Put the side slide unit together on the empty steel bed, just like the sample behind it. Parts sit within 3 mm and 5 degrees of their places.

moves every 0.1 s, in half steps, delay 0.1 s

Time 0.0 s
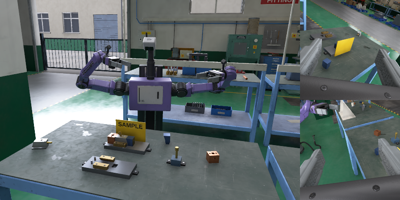C516 R459546612587519454454498411094e367589685 L574559580411507455454491588094e632593680

hold
R500496500 L500496500
R500488500e500488500 L500488500e500488500
R500476500e500476500 L500476500e500476500
R500462500e500462500 L500462500e500462500
R501450502e500452500 L500450500e500452500
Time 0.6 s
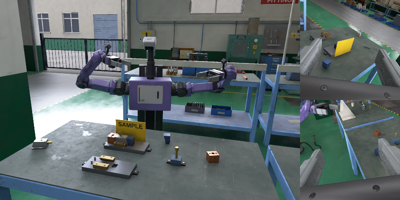C516 R459544612587518454454498411094e367586685 L574557580411507455454491588094e632590679

R500436500e503442496 L500436500e499442498
R500436500e501442497 L500436500e499442498
R500440500e502442499 L498440501e500442500
R498446501e500446500 L498444501e500446500
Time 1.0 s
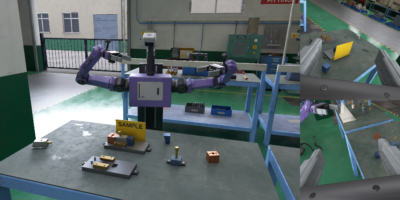C516 R460534612587519454454498411094e367576684 L574547580411507455454491588094e631580679

R500446500e500446500 L500446500e500446500
R500446500e500446500 L500446500e500446500
R500444500e500446500 L500446500e500446500
R500446500e500446500 L500448500e500446500
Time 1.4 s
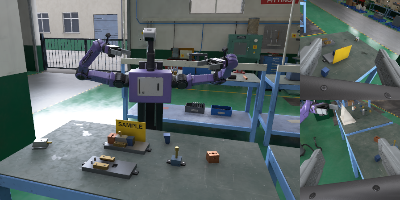C516 R459526612587519454454498411094e367568684 L574538580411507455454491588094e631572679

R500444500e500446500 L500444500e500446500
R500448500e500448500 L500446500e500446500
R500450500e498448501 L500448500e501448502
R500446500e498446501 L500446500e501446502
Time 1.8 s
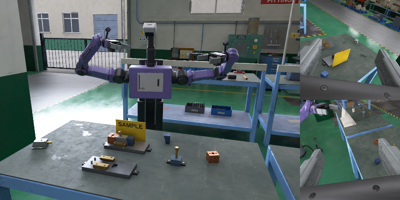C516 R460517612587519454454498411094e367559684 L574530580411507455454491588094e631563679

R500442500e500442500 L501442502e501442502
R498440501e500442500 L501440502e500442500
R498442501e500444500 L500444500e500444500
R500444500e500444500 L500444500e500444500
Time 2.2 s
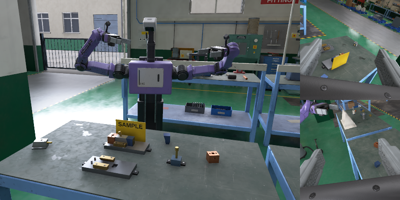C516 R459508612587519454454498411094e367550684 L574521580411507455454491588094e631554679

R500446500e499444503 L500446500e500444500
R500450500e499446503 L500450500e501446502
R500458500e498454505 L500458500e502454504
R500472500e497468504 L498472501e501466502
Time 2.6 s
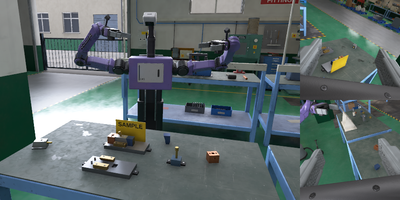C516 R459499612587519454454498411094e367541685 L574512580411507455454491588094e631545679

hold
L500494500
R500498500
hold
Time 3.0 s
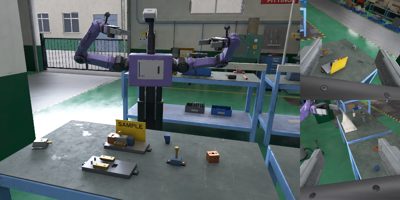C516 R459497612587519454454498411094e367539685 L574510580411507455454491588094e632543680

hold
hold
B500500502
B500500511
B500500526
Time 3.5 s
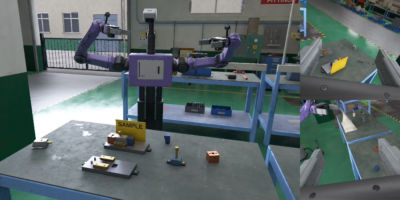C516 R460497612587518454454498411094e367539684 L574509580411507454454491588094e632543681

L503500501 B500500543
R506498499 L505500502 B500500557
L506500503 B500500567
B500500573
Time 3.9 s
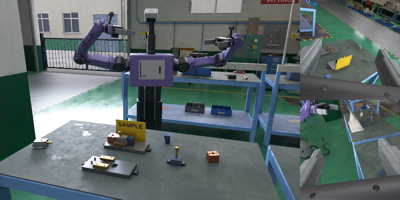C516 R473497607592518466466498406094e373539664 L591510591418507443443491582094e635543701

B500500576
B500500575
B500500571
B500500562
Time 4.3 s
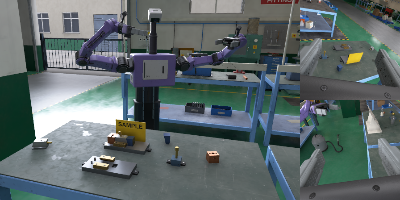C516 R496497604597519486486498401094e385539639 L614509613432507427427491568094e634543730

B500500551
R498500501 B500500537
B500500522
R496500500 L496498497 B502500508
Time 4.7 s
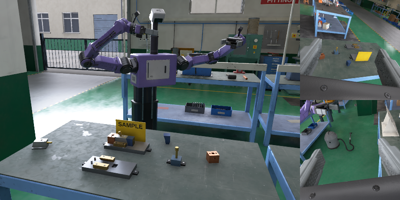C516 R510497605598519499500498400094e394539626 L627510630442507419418491557094e631543745

R495500498 L495498496 B509500500
L497500495 B520500497
B532500496
B543500496
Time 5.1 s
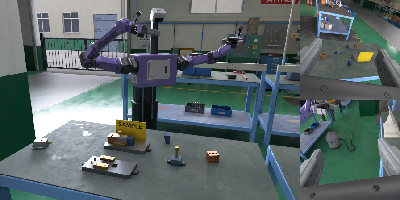C516 R511496601598518500500498400094e397539620 L628509626443507418418492557094e634543738

B553500495
B560500495
B566500494
B569499494
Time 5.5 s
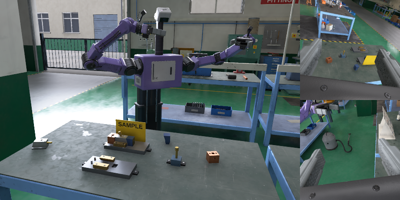C516 R521497580598519499499498400094e406539600 L637509604442507419419491558094e645543715

B571499494
B570500495
B568500497
B563500495
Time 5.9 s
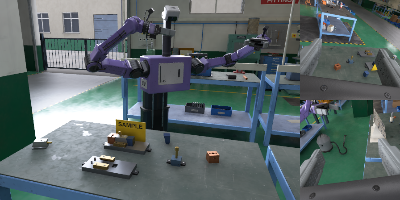C516 R531497553598519497497498400094e417539576 L648510575440507420420491559094e657543687

B556500494
B547500496
B537500496
B526500498
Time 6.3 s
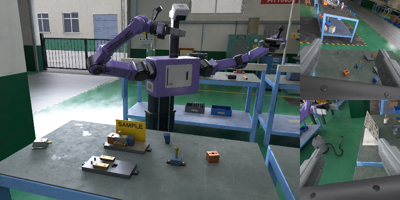C516 R539497533598519496496498400094e424539559 L656510553439507421421491560094e666543667

B515500499
B505500496
B500500483
B499500466
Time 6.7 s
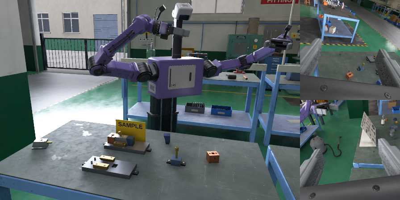C516 R540497528598519495495498400094e424539557 L658510547438507422421491561094e668543661

R494498501 L495498498 B500500448
L495500491 B500500437
B500500430
L496500497 B500500431
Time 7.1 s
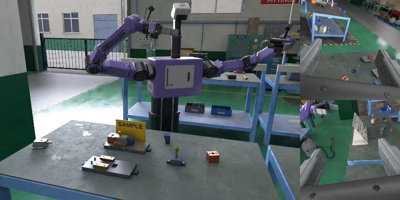C516 R524497529596519480480498402094e413539577 L643510530427507432431491572094e670543639

B500500437
B500500449
L503500501 B500500465
R504502498 L504500500 B500500483
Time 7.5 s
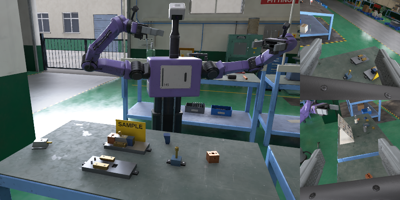C516 R506496533592518464464498407094e405539596 L623509514417507445444492583094e669543618

L505500502
R504500500 L506500503
hold
hold
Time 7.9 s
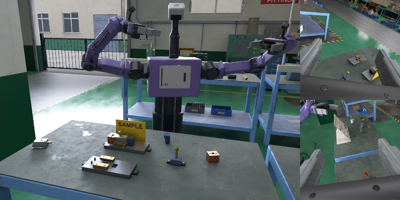C516 R504497533591519463462498407094e405539597 L622509512416507446446491584094e669543617

hold
R508516494504502503480
R521534489510504506500
R540566477518508513500
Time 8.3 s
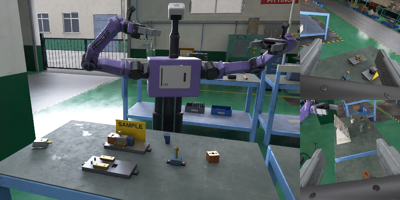C516 R505498533591519463462499407074e405539596 L622509512416507446446491583094e669543617

R555592466525510516500
R566616458531514520500
R575630453535518522500
R577636452535522524500
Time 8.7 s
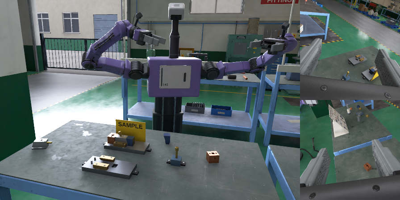C516 R513512527586532461457508410074e408535591 L622509512416507446446491583094e669543617

R578640452534524525500
R578640452534524525500
R578640452532526526500
R577640452531528524500
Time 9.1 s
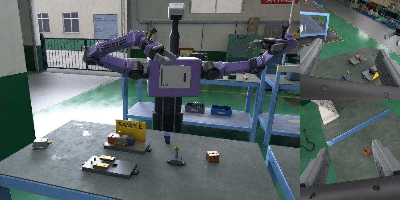C516 R526534519576551459444518419074e416526581 L622509512416507446446491583094e669543617

R577638452529530525500
R577638452528532523500
R577636452527532524500
R576636451524534524500
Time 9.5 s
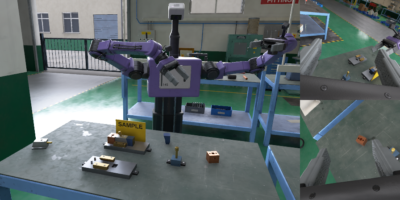C516 R539556512561568459430522432074e432516569 L622509512416507446446491583094e669543617

R576636451522536525500
R574636452519538524500
R574636452519538524500
R574634452518538525500
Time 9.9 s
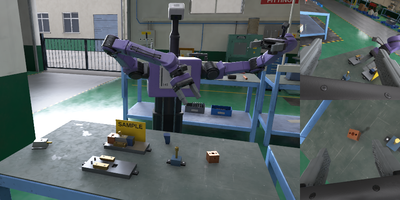C516 R550578504543580458415519450074e455513556 L622510512416507446446491583094e669543617

R577634452518538525500
R577634452515538524500
R575632453509540522500
R571624455507538521500
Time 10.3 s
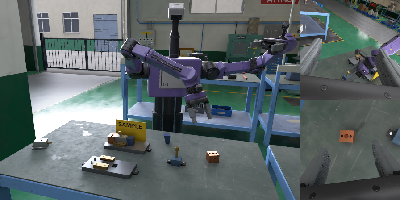C516 R562600496523589460405511471074e482522548 L622510512416507446446491583094e669543617

R564612459504536520500
R549592472501526515500
R531568486500516509500
R515540494
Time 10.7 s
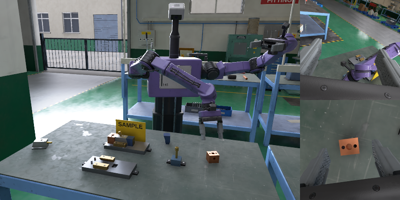C516 R572618490505592461401501488074e502536548 L622510512416507446446491583094e669543617

R505518497
R499506498
hold
hold
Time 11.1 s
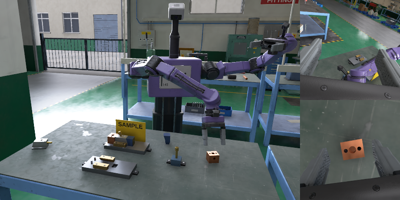C516 R573622489504592460400500490074e503538548 L622509512416507446446491583094e669543617

hold
R499516498
R499536498
R497560499
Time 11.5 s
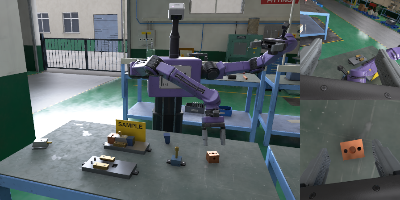C516 R573623489504592460400500490074e503539548 L622509512416507446446491583094e669543617

R498572501
R498566501
R500554500
R500532500
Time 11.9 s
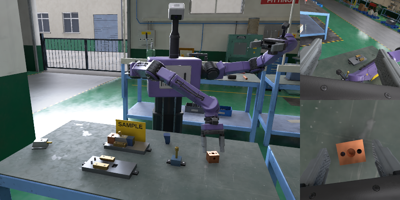C516 R573633489504592460400500490074e505546548 L622510512416507446446491583094e669543617

hold
hold
R498500501500500500460
R498500501500500500460
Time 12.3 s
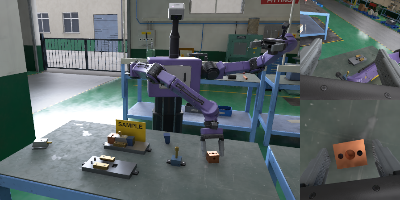C516 R573636489504592460400500490074e505548548 L622509512416507446446491583094e669543617

R500500500500500500460
R500500500500500500490
R500500500500500500490
R500500500500500500490
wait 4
R500482500e501484502
R494466501500498500500e492464502
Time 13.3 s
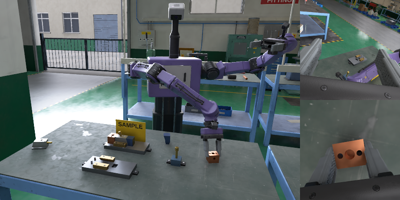C516 R573636489504592460400500490048e505547548 L622509512416507446446491583094e669543617

R468454508500492500500e464442492
R435452519501484502500
R400458533503476501500
R373456542504470500500
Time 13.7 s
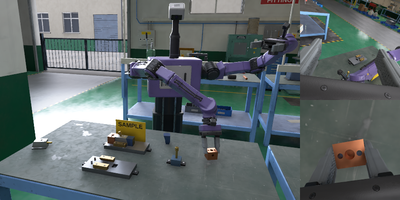C516 R567631491505592461401500485048e497537546 L622510512416507446446491583094e669543617

R356458545507466501500
R349460544505466502500
R347464540505464504500
R345468537503464505500e355448534
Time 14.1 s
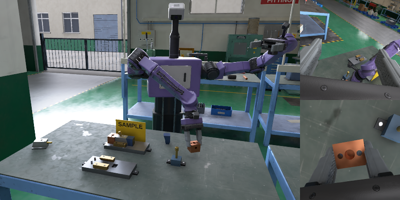C516 R545625497512593465405500468048e472525546 L622510512416507446446491584094e669543617

R343474529500464509500
R341480521498464510500
R338486511498464513500
R336490503497462515500
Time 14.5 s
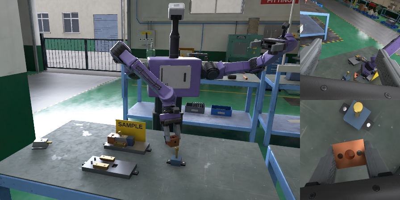C516 R520621502514593468414496450048e450519554 L622510512416507446446491584094e669543617

R338492493497462515500
R338492484499462514500
R341492474500462509500
R343492464503462505500
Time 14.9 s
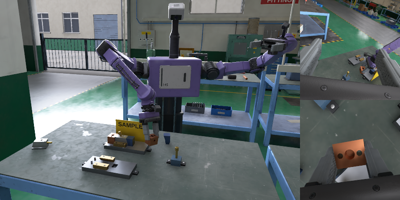C516 R494620500514594469427489433048e432521564 L622510512416507446446491584094e669543617

R347494455504460500500
R350496448504460495500
R354498442506460490500
R355498436506460486500
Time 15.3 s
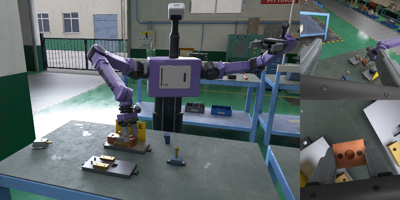C516 R470620493520595476443491418048e420530571 L622510512416507446446491583094e669543617

R358498433505460484500
R363500430502460483500
R376504432501464486500
R394508441499470489500
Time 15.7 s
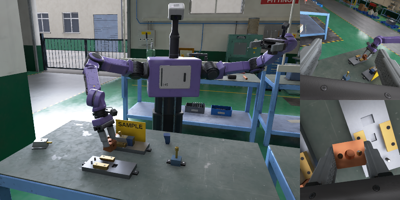C516 R447620483533593486461500408048e420540567 L621509512416507446446491583094e669543617

R427518457496480493500
R457528475
R481524490
R492512498498498501500
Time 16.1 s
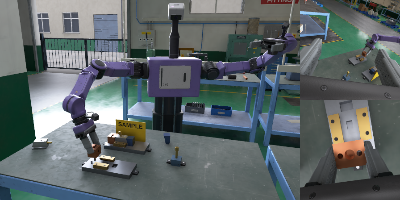C516 R436624476539591489472501404048e425547561 L621510512416507446446491583094e669543617

R498500501
hold
hold
hold
hold
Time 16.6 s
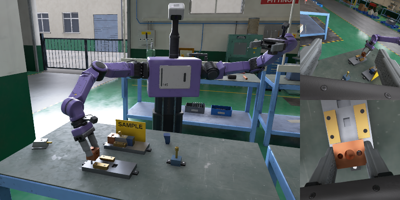C516 R435626476538592489473500404048e425547561 L622510512416507446446491583094e669543617

R499494503
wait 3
R500498500
R500500500
R500506500
R500508500
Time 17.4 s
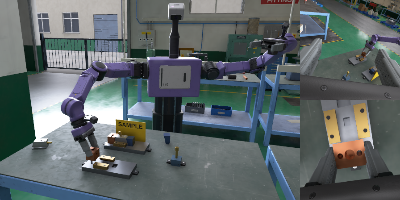C516 R435626476538592489472500404048e425547561 L622510512416507446446491583094e669543617

R500514500
R501516502
R501518502
R501518502
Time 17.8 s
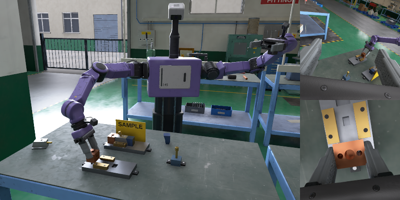C516 R435629476539592489472500404048e425549560 L622510512416507446446491583094e669543617

R501512502
hold
hold
hold
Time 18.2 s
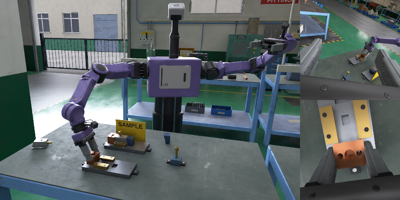C516 R435631476538592489472500404048e426550560 L622510512416507446446491583094e669543617

R500500500500500500516
hold
hold
hold
hold
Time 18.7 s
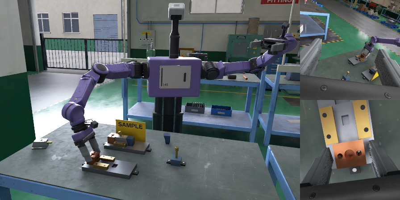C516 R435631476538592489472500404064e426550559 L622509512416507446446491583094e669543617

hold
hold
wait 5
R500484500
R498466501501502502500
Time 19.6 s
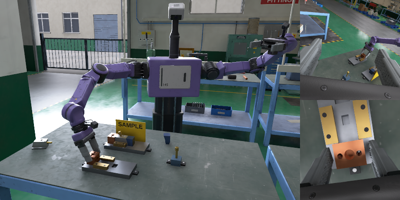C516 R435631476539592489473500404064e426550559 L622510512416507446446491583094e669543617

R489454506504510503500
R475452513508522507500
R458462523512538510500
R443472528515552515500e477454533
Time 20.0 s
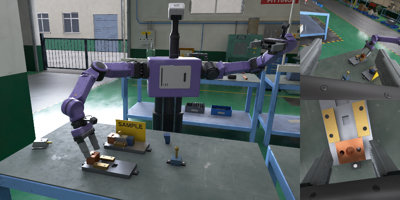C516 R433625477536593489466501406064e423545562 L622510512416507446446491584094e669543617

R432480534515564519500e471456540
R428484536513568520500e472458542
R427484537509570522500
R426484535505572522500
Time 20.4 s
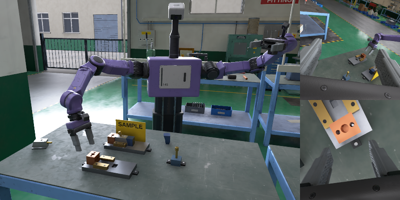C516 R423621482522597486436503423064e419539569 L622509512416507446446491584094e669543617

R426486535501572522500
R426486535497574520500
R426488535495574516500
R425488538493574513500
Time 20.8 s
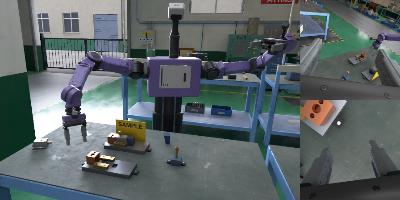C516 R411619488504598481411495454064e414534577 L622510512416507446446491584094e669543617

R425490538493574508500
R424490540491574505500
R424492540492576502500
R427494541495576498497e487498534
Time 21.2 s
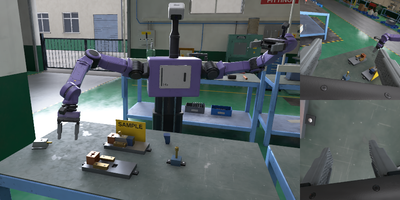C516 R398617494491597478401489494064e411534585 L622510512416507446446491584094e669543617

R427496541495576496500e491498525
R425498542497574495500
R425500542498574496500
R426500544498576496500
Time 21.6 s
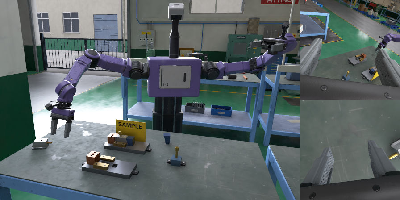C516 R387616500484597480407492535061e409534589 L622510512416507446446491583094e669543617

R426502544497576499500
R426502544496576502500
R426504544496574505500
R426506544495574507500
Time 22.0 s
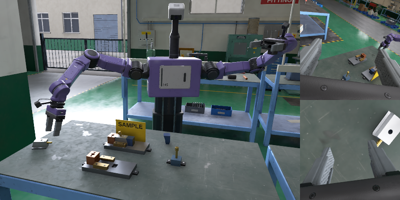C516 R375617508478597487429494570061e408534591 L622509512416507446446491584094e669543617

R426506544492574511500
R425508542489572513500
R430508539487568514500
R437508536485560515500
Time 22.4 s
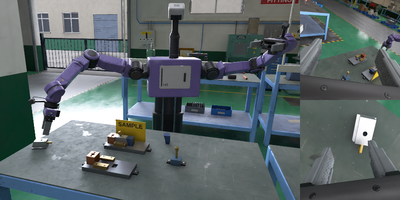C516 R363618515469595493463495593061e408535591 L622509512416507446446491583094e669543617

R453516527488546511500
R468522517490530507500
R482522509496516505500
hold
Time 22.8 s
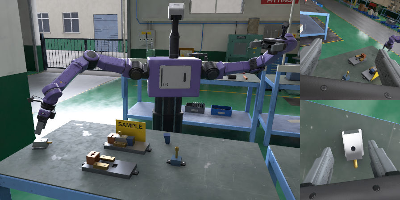C516 R355621519462592496488500599061e407537592 L622509512416507446446491583094e669543617

hold
hold
hold
R500516500
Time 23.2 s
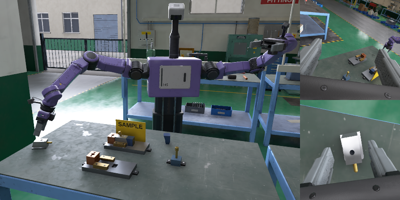C516 R355622519461592496490500599061e407537591 L622509512416507446446491583094e669543617

R499536498
R497560499
R497572499
R498566501
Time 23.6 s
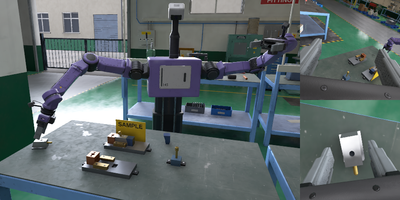C516 R355629519461592496490500599061e407541589 L622509512416507446446491583094e669543617

R500552500
R500532500
hold
hold
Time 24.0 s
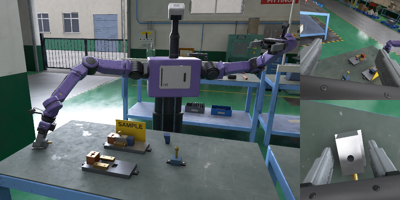C516 R354636519461592496490500599061e408544587 L622509512416507446446491583094e669543617

R500500500500498500460
R500500500500500500460
R500500500500500500460
R500500500500500500490
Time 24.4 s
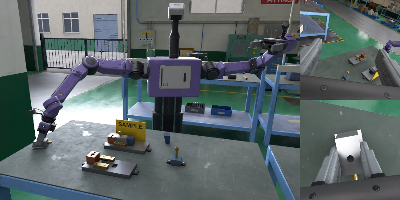C516 R354636519461592496490500599036e408544587 L622509512416507446446491583094e669543617

R500500500500500500490
R500500500500500500490
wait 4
R502482499
R505466497502496499500e500480509
R523454488504484495500
R548450479510468493500
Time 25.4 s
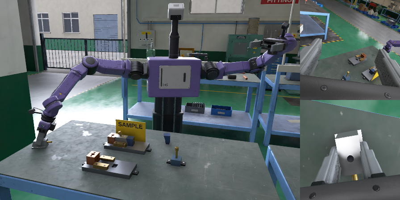C516 R355634518462593496487499599036e407542588 L621509512416507446446491583094e669543617

R573450468513450491500
R592456460516438487500
R602460453516430487500
R605464451514426488500
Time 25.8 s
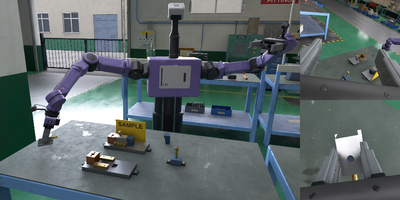C516 R368627513470595493458493590036e408538588 L621509512416507446446491583094e669543617

R606464448509424491500
R607464450505424493500
R607464450503422494500
R607462450503422496500
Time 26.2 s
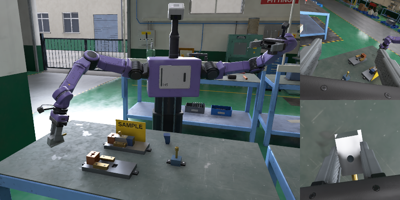C516 R384623504479597487424492565036e409535587 L621509512416507446446491583094e669543617

R607462450502422499500
R607462450501422502500
R605464451502422504500
R606464453502422504500
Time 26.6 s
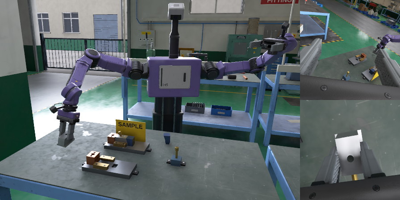C516 R401618496486597481404492527036e411532585 L621509512416507446446491583094e669543617

R606464453504424503500
R607466454504424500500
R606472453506424499500
R605480455507422496500
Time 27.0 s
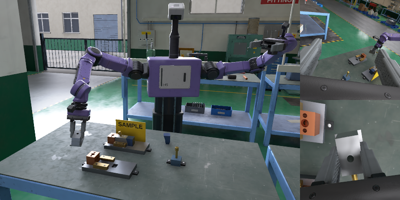C516 R417613488494598479402491484036e416529578 L621510512416507446446491583094e669543617

R605488455505424493500
R605494458506424490500
R605498458506426486500
R605504460504424482500
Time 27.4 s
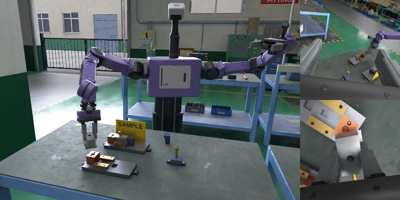C516 R434613481507598483417496444036e422531569 L621510512416507446446491583094e669543617

R605512458500426479500
R603522459498426479500
R603532459493428479500
R601540460489428479500
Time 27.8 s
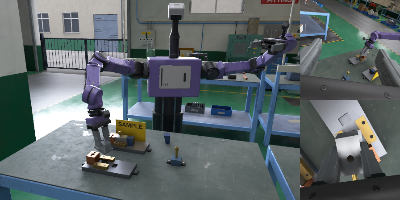C516 R451617474524597490447504416036e429537559 L622510512416507446446491583094e669543617

R595544461486434478500
R583544465485442481500
R559544475488458486500
R535542486491474491500
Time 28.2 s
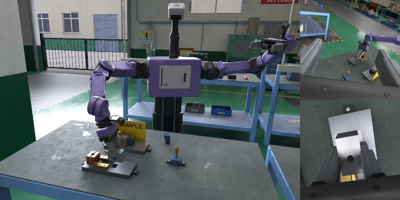C516 R465625468537593494479502402036e438547551 L622510512416507446446491583094e669543617

R515530494
hold
hold
hold
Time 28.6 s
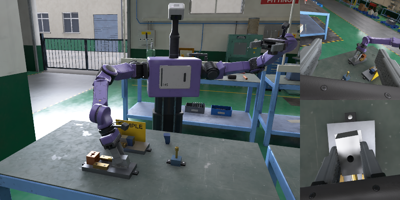C516 R467629467539592494484500401036e440551550 L621510512416507446446491583094e669543617

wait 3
R499492503
hold
hold
R499492503
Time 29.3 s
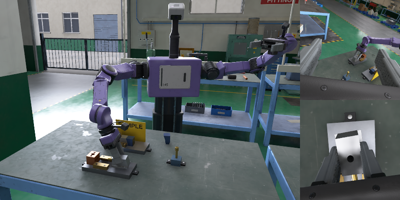C516 R467629467539592494484500401036e439550550 L622510512416507446446491583094e669543617

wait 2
R496496505
R492500506
R489504506498500501500
R489506506496500500500
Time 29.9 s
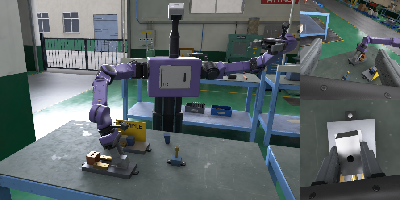C516 R466630468538592494484500401036e439551550 L622510512416507446446491583094e669543617

R491504505
R491502505
R493498504500500500500
R494496506
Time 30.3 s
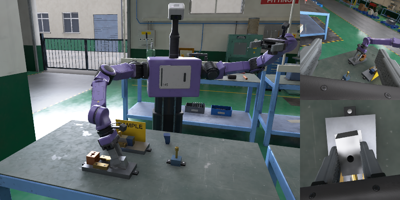C516 R465631468538592492484498401036e437551551 L622510512416507446446491583094e669543617

R495496507503500501500
R498496510504500500500
R498496510
R497494506502502499500
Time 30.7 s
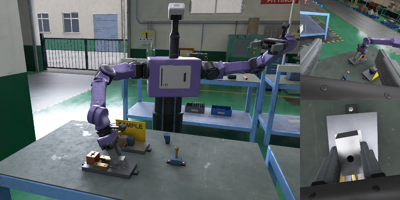C516 R464631469538592494484500401036e437551551 L622510512416507446446491583094e669543617

R492494506502506499500
R488494504500510500500
R489494506500510500500
hold
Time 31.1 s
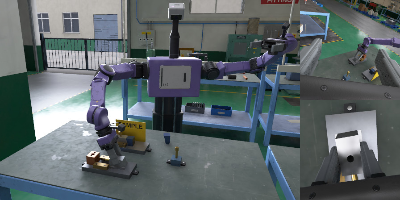C516 R463631469538592492480500402036e436551552 L622510512416507446446491583094e669543617

hold
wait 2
R489494506502506499500
R476494506500512500500
R458494511500512500500
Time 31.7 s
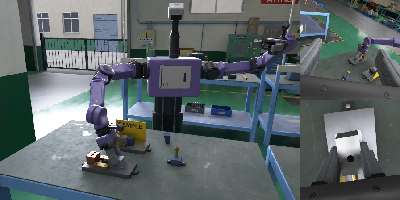C516 R462631469538592491478500403036e435550553 L622510512416507446446491583094e669543617

R448494514500510500500
R443494517
R443494517
R449494516
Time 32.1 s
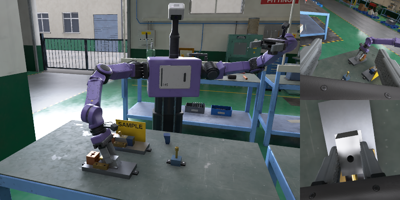C516 R454631471538592489473500404036e431550555 L621510512416507446446491584094e669543617

R457494514
R473494510
hold
hold
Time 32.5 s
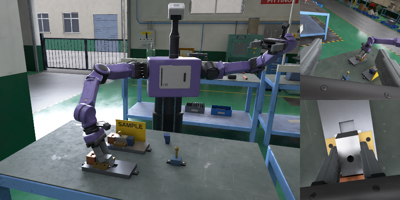C516 R448631472538592489473500404036e429550557 L621510512416507446446491584094e669543617

hold
R499498503500500500520
hold
hold
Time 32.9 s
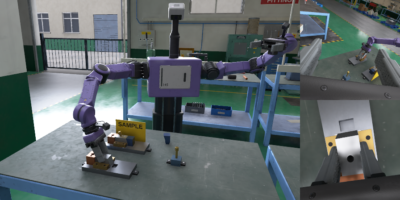C516 R448631472538592489472500404053e429550557 L622510512416507446446491583094e669543617

hold
hold
hold
hold
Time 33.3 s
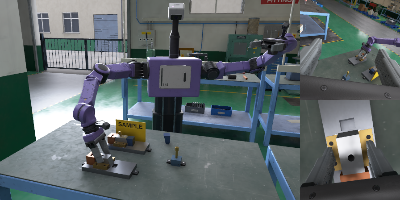C516 R448631473538592489473500404056e429550557 L622510512416507446446491583094e669543617

hold
hold
hold
R499500498
R499502498
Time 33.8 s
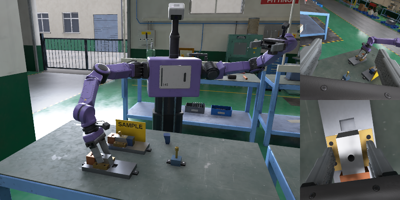C516 R448631473538592489473500404056e429550557 L622510512416507446446491583094e669543617

hold
hold
hold
R500482500e501482502
R504462500
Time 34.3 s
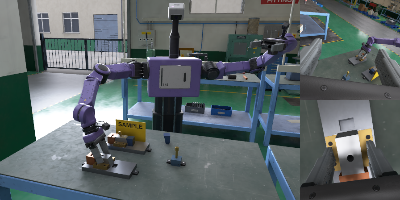C516 R448631472538592489473500404056e429550557 L622510512416507446446491583094e669543617

R522446502499506503500
R544442506499514507500
R578442511496528514500
R609444513492538520500
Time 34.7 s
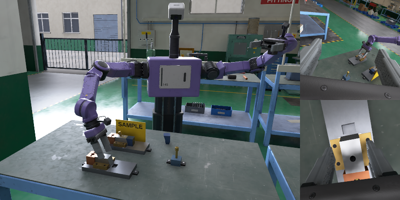C516 R451624473535593487468499405056e427543559 L622510512416507446446491584094e669543617

R633444516487548523500
R645446518484552522500
R653450519487552514500
R656456521493552504484
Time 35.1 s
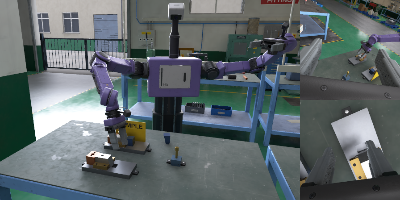C516 R472615475519595474447488416056e432528560 L622509512416507446446491584094e669543617

R660464524500550491500
R663472525504550482500e585458473
R665478525506548477500e590468473
R665484525506548477500
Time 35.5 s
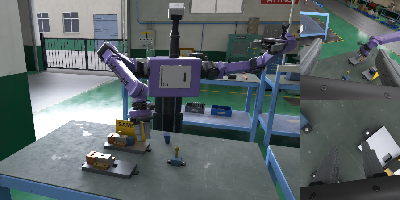C516 R497609478514594469425490434040e446520555 L622510512416507446446491583094e669543617

R658488525503546480500
R645494522501542486500
R609508517500532491500
R571520510499522494500
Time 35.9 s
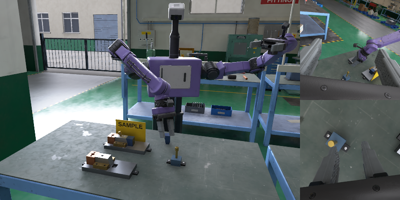C516 R522607482515593467411499455040e462518552 L622510512416507446446491583094e669543617

R534520505
hold
hold
hold
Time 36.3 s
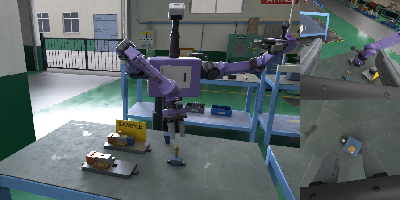C516 R529610482515593465408500462040e466518550 L622510512416507446446491583094e669543617

hold
hold
R500518500
R498536501
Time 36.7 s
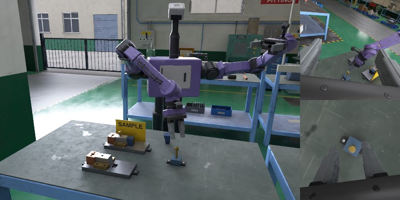C516 R529610483515593465408500461040e466519550 L622510512416507446446491583094e669543617

R498560501
R499570498499500503500
R499568498
R500554500
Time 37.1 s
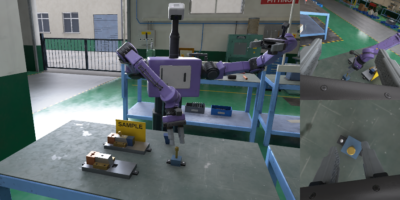C516 R529621482514593465408500461040e468523548 L622510512416507446446491583094e669543617

R500532500
R499516503
hold
R498500501499500498460
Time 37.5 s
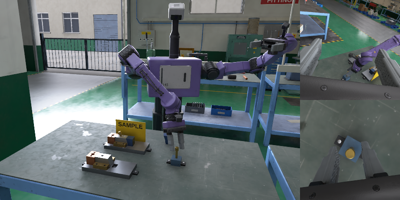C516 R529625483514593465408499461040e469525547 L622509512416507446446491583094e669543617

R500500500
hold
hold
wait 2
R500482500
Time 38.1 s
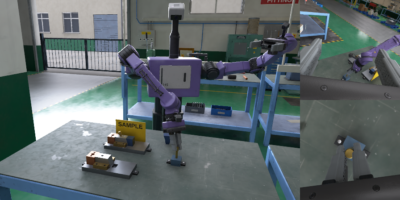C516 R529625483514593465408500462015e469525547 L622509512416507446446491583094e669543617

R500464500e497476511
R496442500500502500500
R487432500502504499500
R455436497503516496500
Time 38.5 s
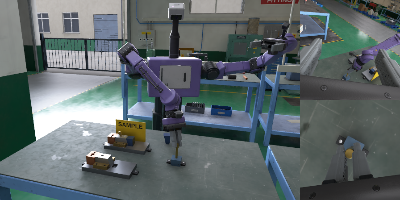C516 R528618483514592465407500462015e468521549 L622510512416507446446491584094e669543617

R418446491503526494500
R380456487504540491500
R356460484505548488500
R343464486506554490500e414476543
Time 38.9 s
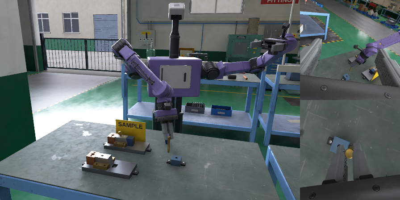C516 R513609481512593464402505480015e456516554 L622510512416507446446491584094e669543617

R339468486504556491500e420482545
R336474485504556491500e425486547
R336480485503556489500
R333486484502556487500
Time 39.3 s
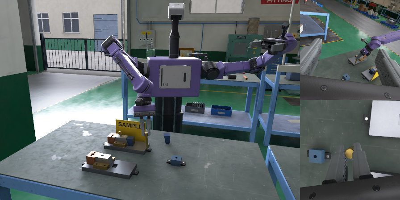C516 R487605479507593463401511510015e443514561 L622510512416507446446491584094e669543617

R333492484503556485500
R333496484501556481500
R338500484500554479500
R345506485500552479500
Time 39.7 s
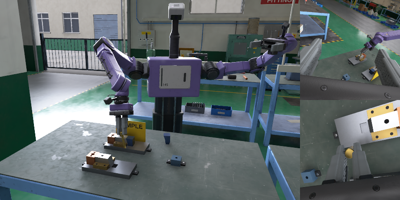C516 R460604476505593463410520540015e431518568 L622509512416507446446491584094e669543617

R359510486501546481500
R392516489501536486500e467528515
R428522493500524491500e480522506
R464520496e494510501
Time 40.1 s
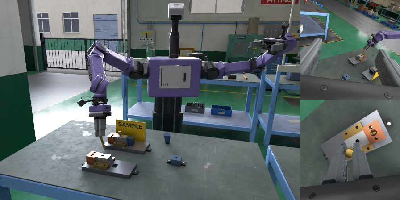C516 R441606474505592462424528558015e424523571 L621509512416507446446491584094e669543617

hold
hold
hold
hold
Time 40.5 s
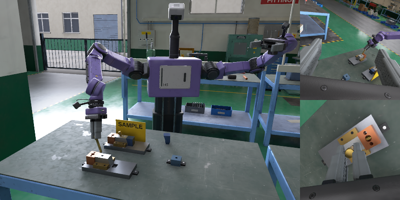C516 R439608474504592462425528560015e424524571 L622509512416507446446491583094e669543617

R500506500502500499500
R502514499
R504520500
R506522499
R506524499
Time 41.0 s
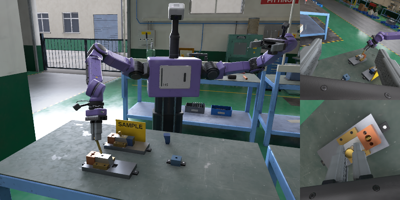C516 R440610474505593463425528560015e424525570 L622510512416507446446491583094e669543617

R508522498
R506516499
hold
hold
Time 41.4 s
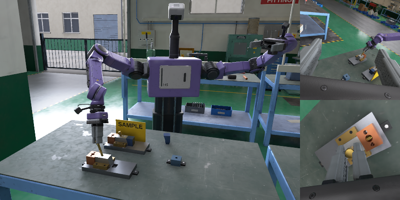C516 R441613474505593463425528560015e424526569 L622510512416507446446491583094e669543617

R500500500
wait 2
R504512498
R508528498
R514542497
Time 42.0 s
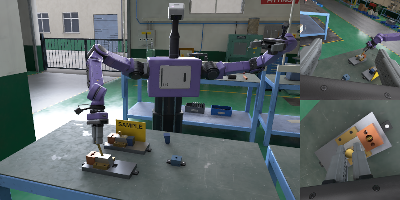C516 R441614474505593463425528560015e425526568 L622509512416507446446491583094e669543617

R516550496
R516546496
R512540498
R508526498
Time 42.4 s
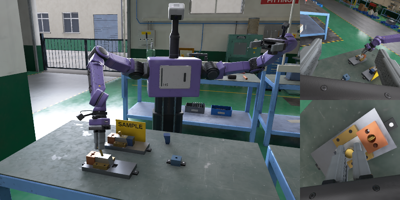C516 R443622473505593463425528560015e426529565 L622510512416507446446491583094e669543617

hold
hold
hold
R500500500500500500521
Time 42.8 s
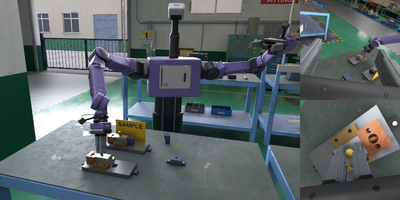C516 R444624473505593463425528560015e427530564 L622509512416507446446491583094e669543617

hold
hold
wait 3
R496482502
R497466504500498500526
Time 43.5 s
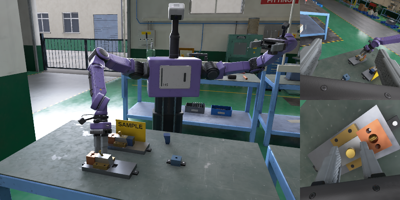C516 R444624473505593463425528560036e427530564 L622509512416507446446491583094e669543617

R510456515502486504500
R529458530504474507500
R554466546505456513500
R572474559505442518500
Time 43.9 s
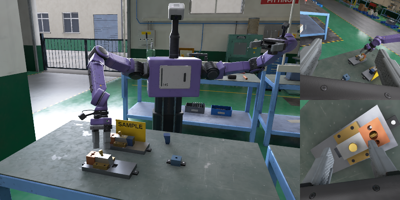C516 R446618475506593464420526554062e425526567 L622509512416507446446491584094e669543617

R586480568505434522500e511458517
R590482572504430525500e516456514
R593484573501428524500e522454511
R593486573501428524500e521460509
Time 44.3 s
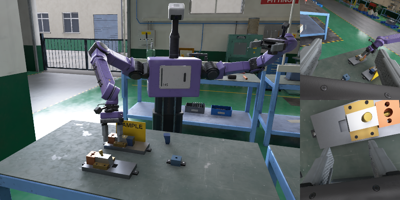C516 R459614486506595468404514522062e428519570 L622509512416507446446491584094e669543617

R593488573501426522500e522464507
R593490573500426521500
R593492573500426518500
R595494572501426515500
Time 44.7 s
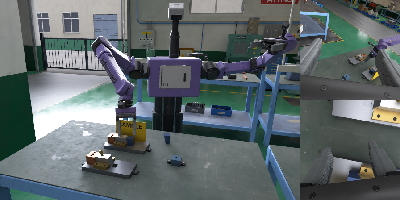C516 R474612497507595471402501482062e431513571 L622509512416507446446491584094e669543617

R596498574502426512500
R596500574502426508500
R595504576505424504500
R594506575507424501500
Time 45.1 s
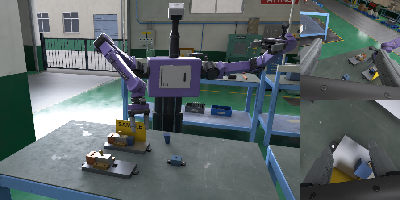C516 R490612509511596475417495444062e434512570 L622510512416507446446491584094e669543617

R594508575508424498500
R594510575506424494500
R595512576505424493500
R594512575504426491500e522518468
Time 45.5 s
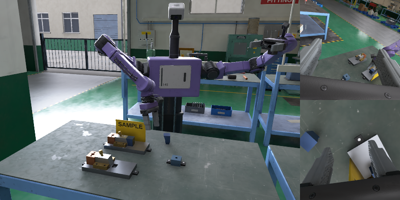C516 R505613521520597485448498415062e436514566 L622510512416507446446491583094e669543617

R590512572502430492500
R581514563501436493500
R562522549499452494500
R542528532500468496500
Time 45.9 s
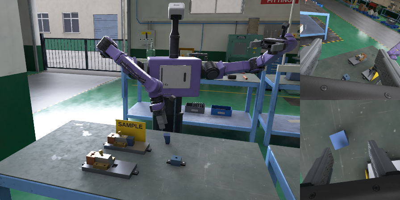C516 R519615532527596495484500401062e441516561 L622509512416507446446491583094e669543617

R520524517
hold
hold
hold
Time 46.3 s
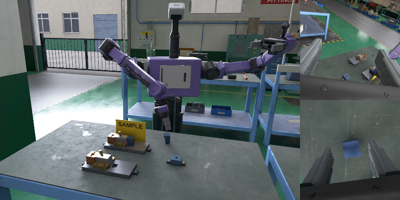C516 R523619535529596498494500400062e443518559 L622510512416507446446491583094e669543617

R500500500
hold
R500510500
R500526500
R500548500
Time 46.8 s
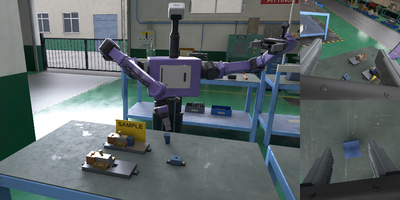C516 R523620535529596498494500400062e443518558 L622509512416507446446491583094e669543617

R500566500
R500570500
R498562501
R500542500
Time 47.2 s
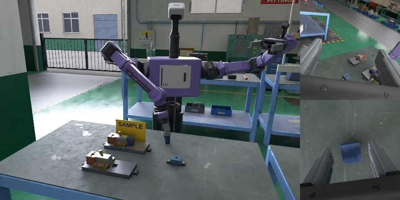C516 R523629535529596498494500400062e447523554 L622510512416507446446491583094e669543617

R500522500499500498500
hold
hold
R498500501500500500460
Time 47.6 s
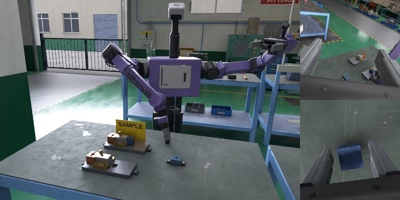C516 R523633535530596498494500400062e447524553 L622509512416507446446491583094e669543617

R498500501500500500460
R500500500500500500460
R500500500500500500490
R500500500500500500490
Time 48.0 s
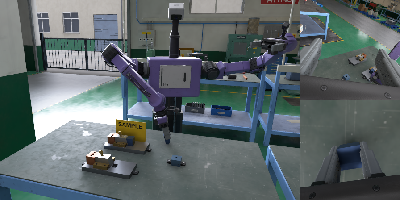C516 R523633535530596498494500400036e447524553 L622509512416507446446491583094e669543617

R500500500500500500490
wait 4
R500484500
R496468497
R485450481498502501500
R467444463496504502500
R443442435493506504500e456480537
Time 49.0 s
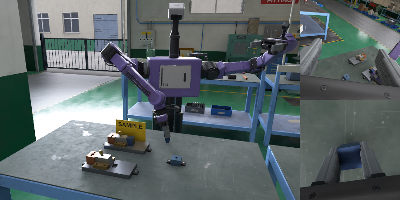C516 R522629533529596498494500400036e444522555 L622510512416507446446491583094e669543617

R424448412489510508500
R407462393484512513500
R399474382479514516500
R395482379479514516500
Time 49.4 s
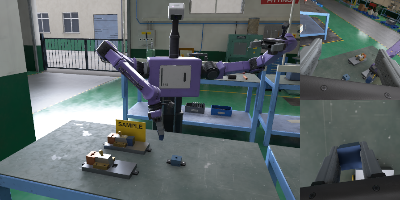C516 R510621520525596491489493401036e438519561 L622509512416507446446491583094e669543617

R394484377481514515500
R395486379488514511500
R396488381496512505500
R398492384504510495500
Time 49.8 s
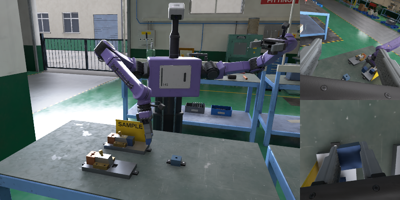C516 R493619500516597480482483403036e434521562 L622509512416507446446491583094e669543617

R399496386512508489500
R401502390516508483500
R403504391519508481500
R410508398516508483500
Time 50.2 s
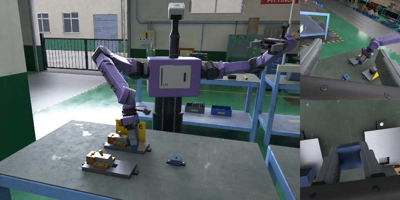C516 R477619482522597487477492403036e433532558 L622509512416507446446491583094e669543617

R423510410511506487500
R446520436
R467526463500502496500
R484522483
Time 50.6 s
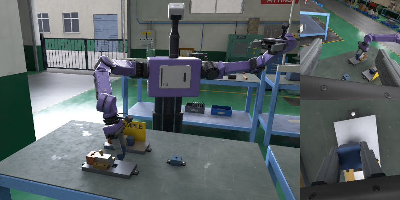C516 R465622469528596493473501404036e439542551 L622510512416507446446491583094e669543617

hold
hold
hold
hold
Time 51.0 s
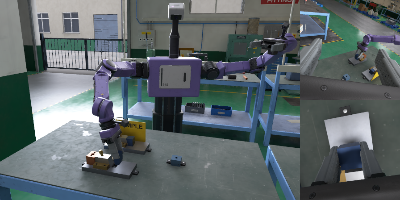C516 R464624467529595492473500404036e439544551 L622510512416507446446491583094e669543617

R485508506
R472516511501502502500
R470520511
R479516507
R490514503500500500500
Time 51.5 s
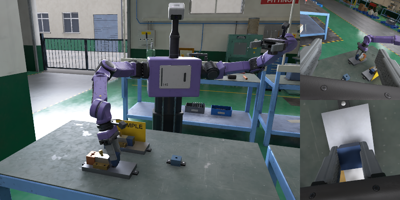C516 R460627469528596492472500404036e437545551 L621509512416507446446491583094e669543617

R496512502
R500514500
R500514500
R500514500
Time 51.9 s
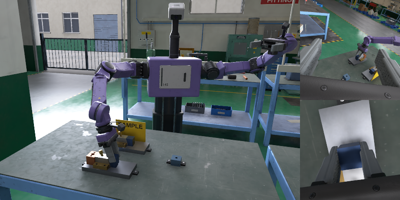C516 R460630469528596492472500404036e438547551 L622510512416507446446491583094e669543617

R499512503
hold
hold
hold
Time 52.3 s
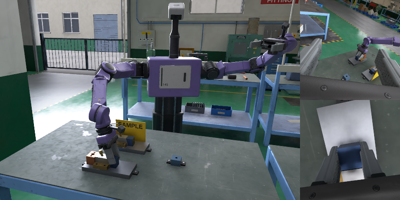C516 R460631469528595492472500404036e438548551 L622509512416507446446491583094e669543617

R500504500500500500520
hold
hold
hold
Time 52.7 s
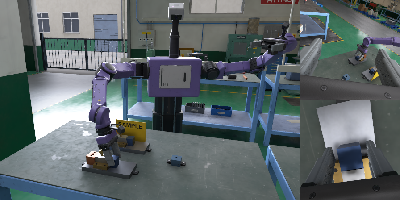C516 R460632469529595492472500404056e438548551 L622510512416507446446491583094e669543617

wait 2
R501484502
R501468502
R501448502
R500436504500500500538
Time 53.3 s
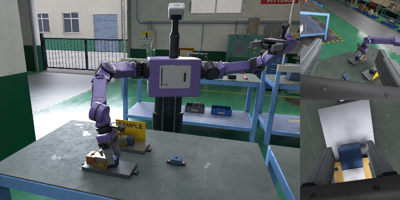C516 R460628469529595492472500404056e437546552 L622510512416507446446491583094e669543617

R501422511e487448518
R501412520
R502404526
R503404530
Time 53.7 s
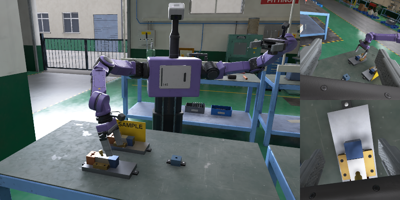C516 R460615471529595491472499404094e434537555 L622510512416507446446491584094e669543617

R502420526
R502440521
R502464512
hold
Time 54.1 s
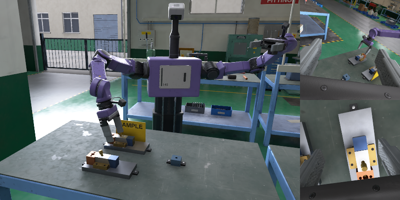C516 R461604475529595491472499404094e431531560 L622509513416507446446491584094e669543617

hold
hold
hold
hold
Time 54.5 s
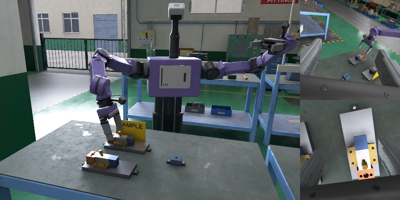C516 R461603475529595492472500404094e431531560 L622509512416507446446491583094e669543617

hold
hold
hold
hold
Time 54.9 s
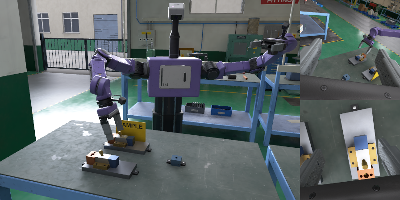C516 R461603475529595492472500404094e431531560 L622509512416507446446491583094e669543617

hold
hold
hold
hold
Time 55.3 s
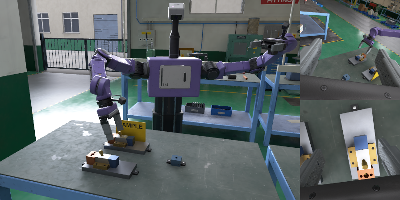C516 R461603475529595492472500404094e431531560 L622509512416507446446491583094e669543617

done
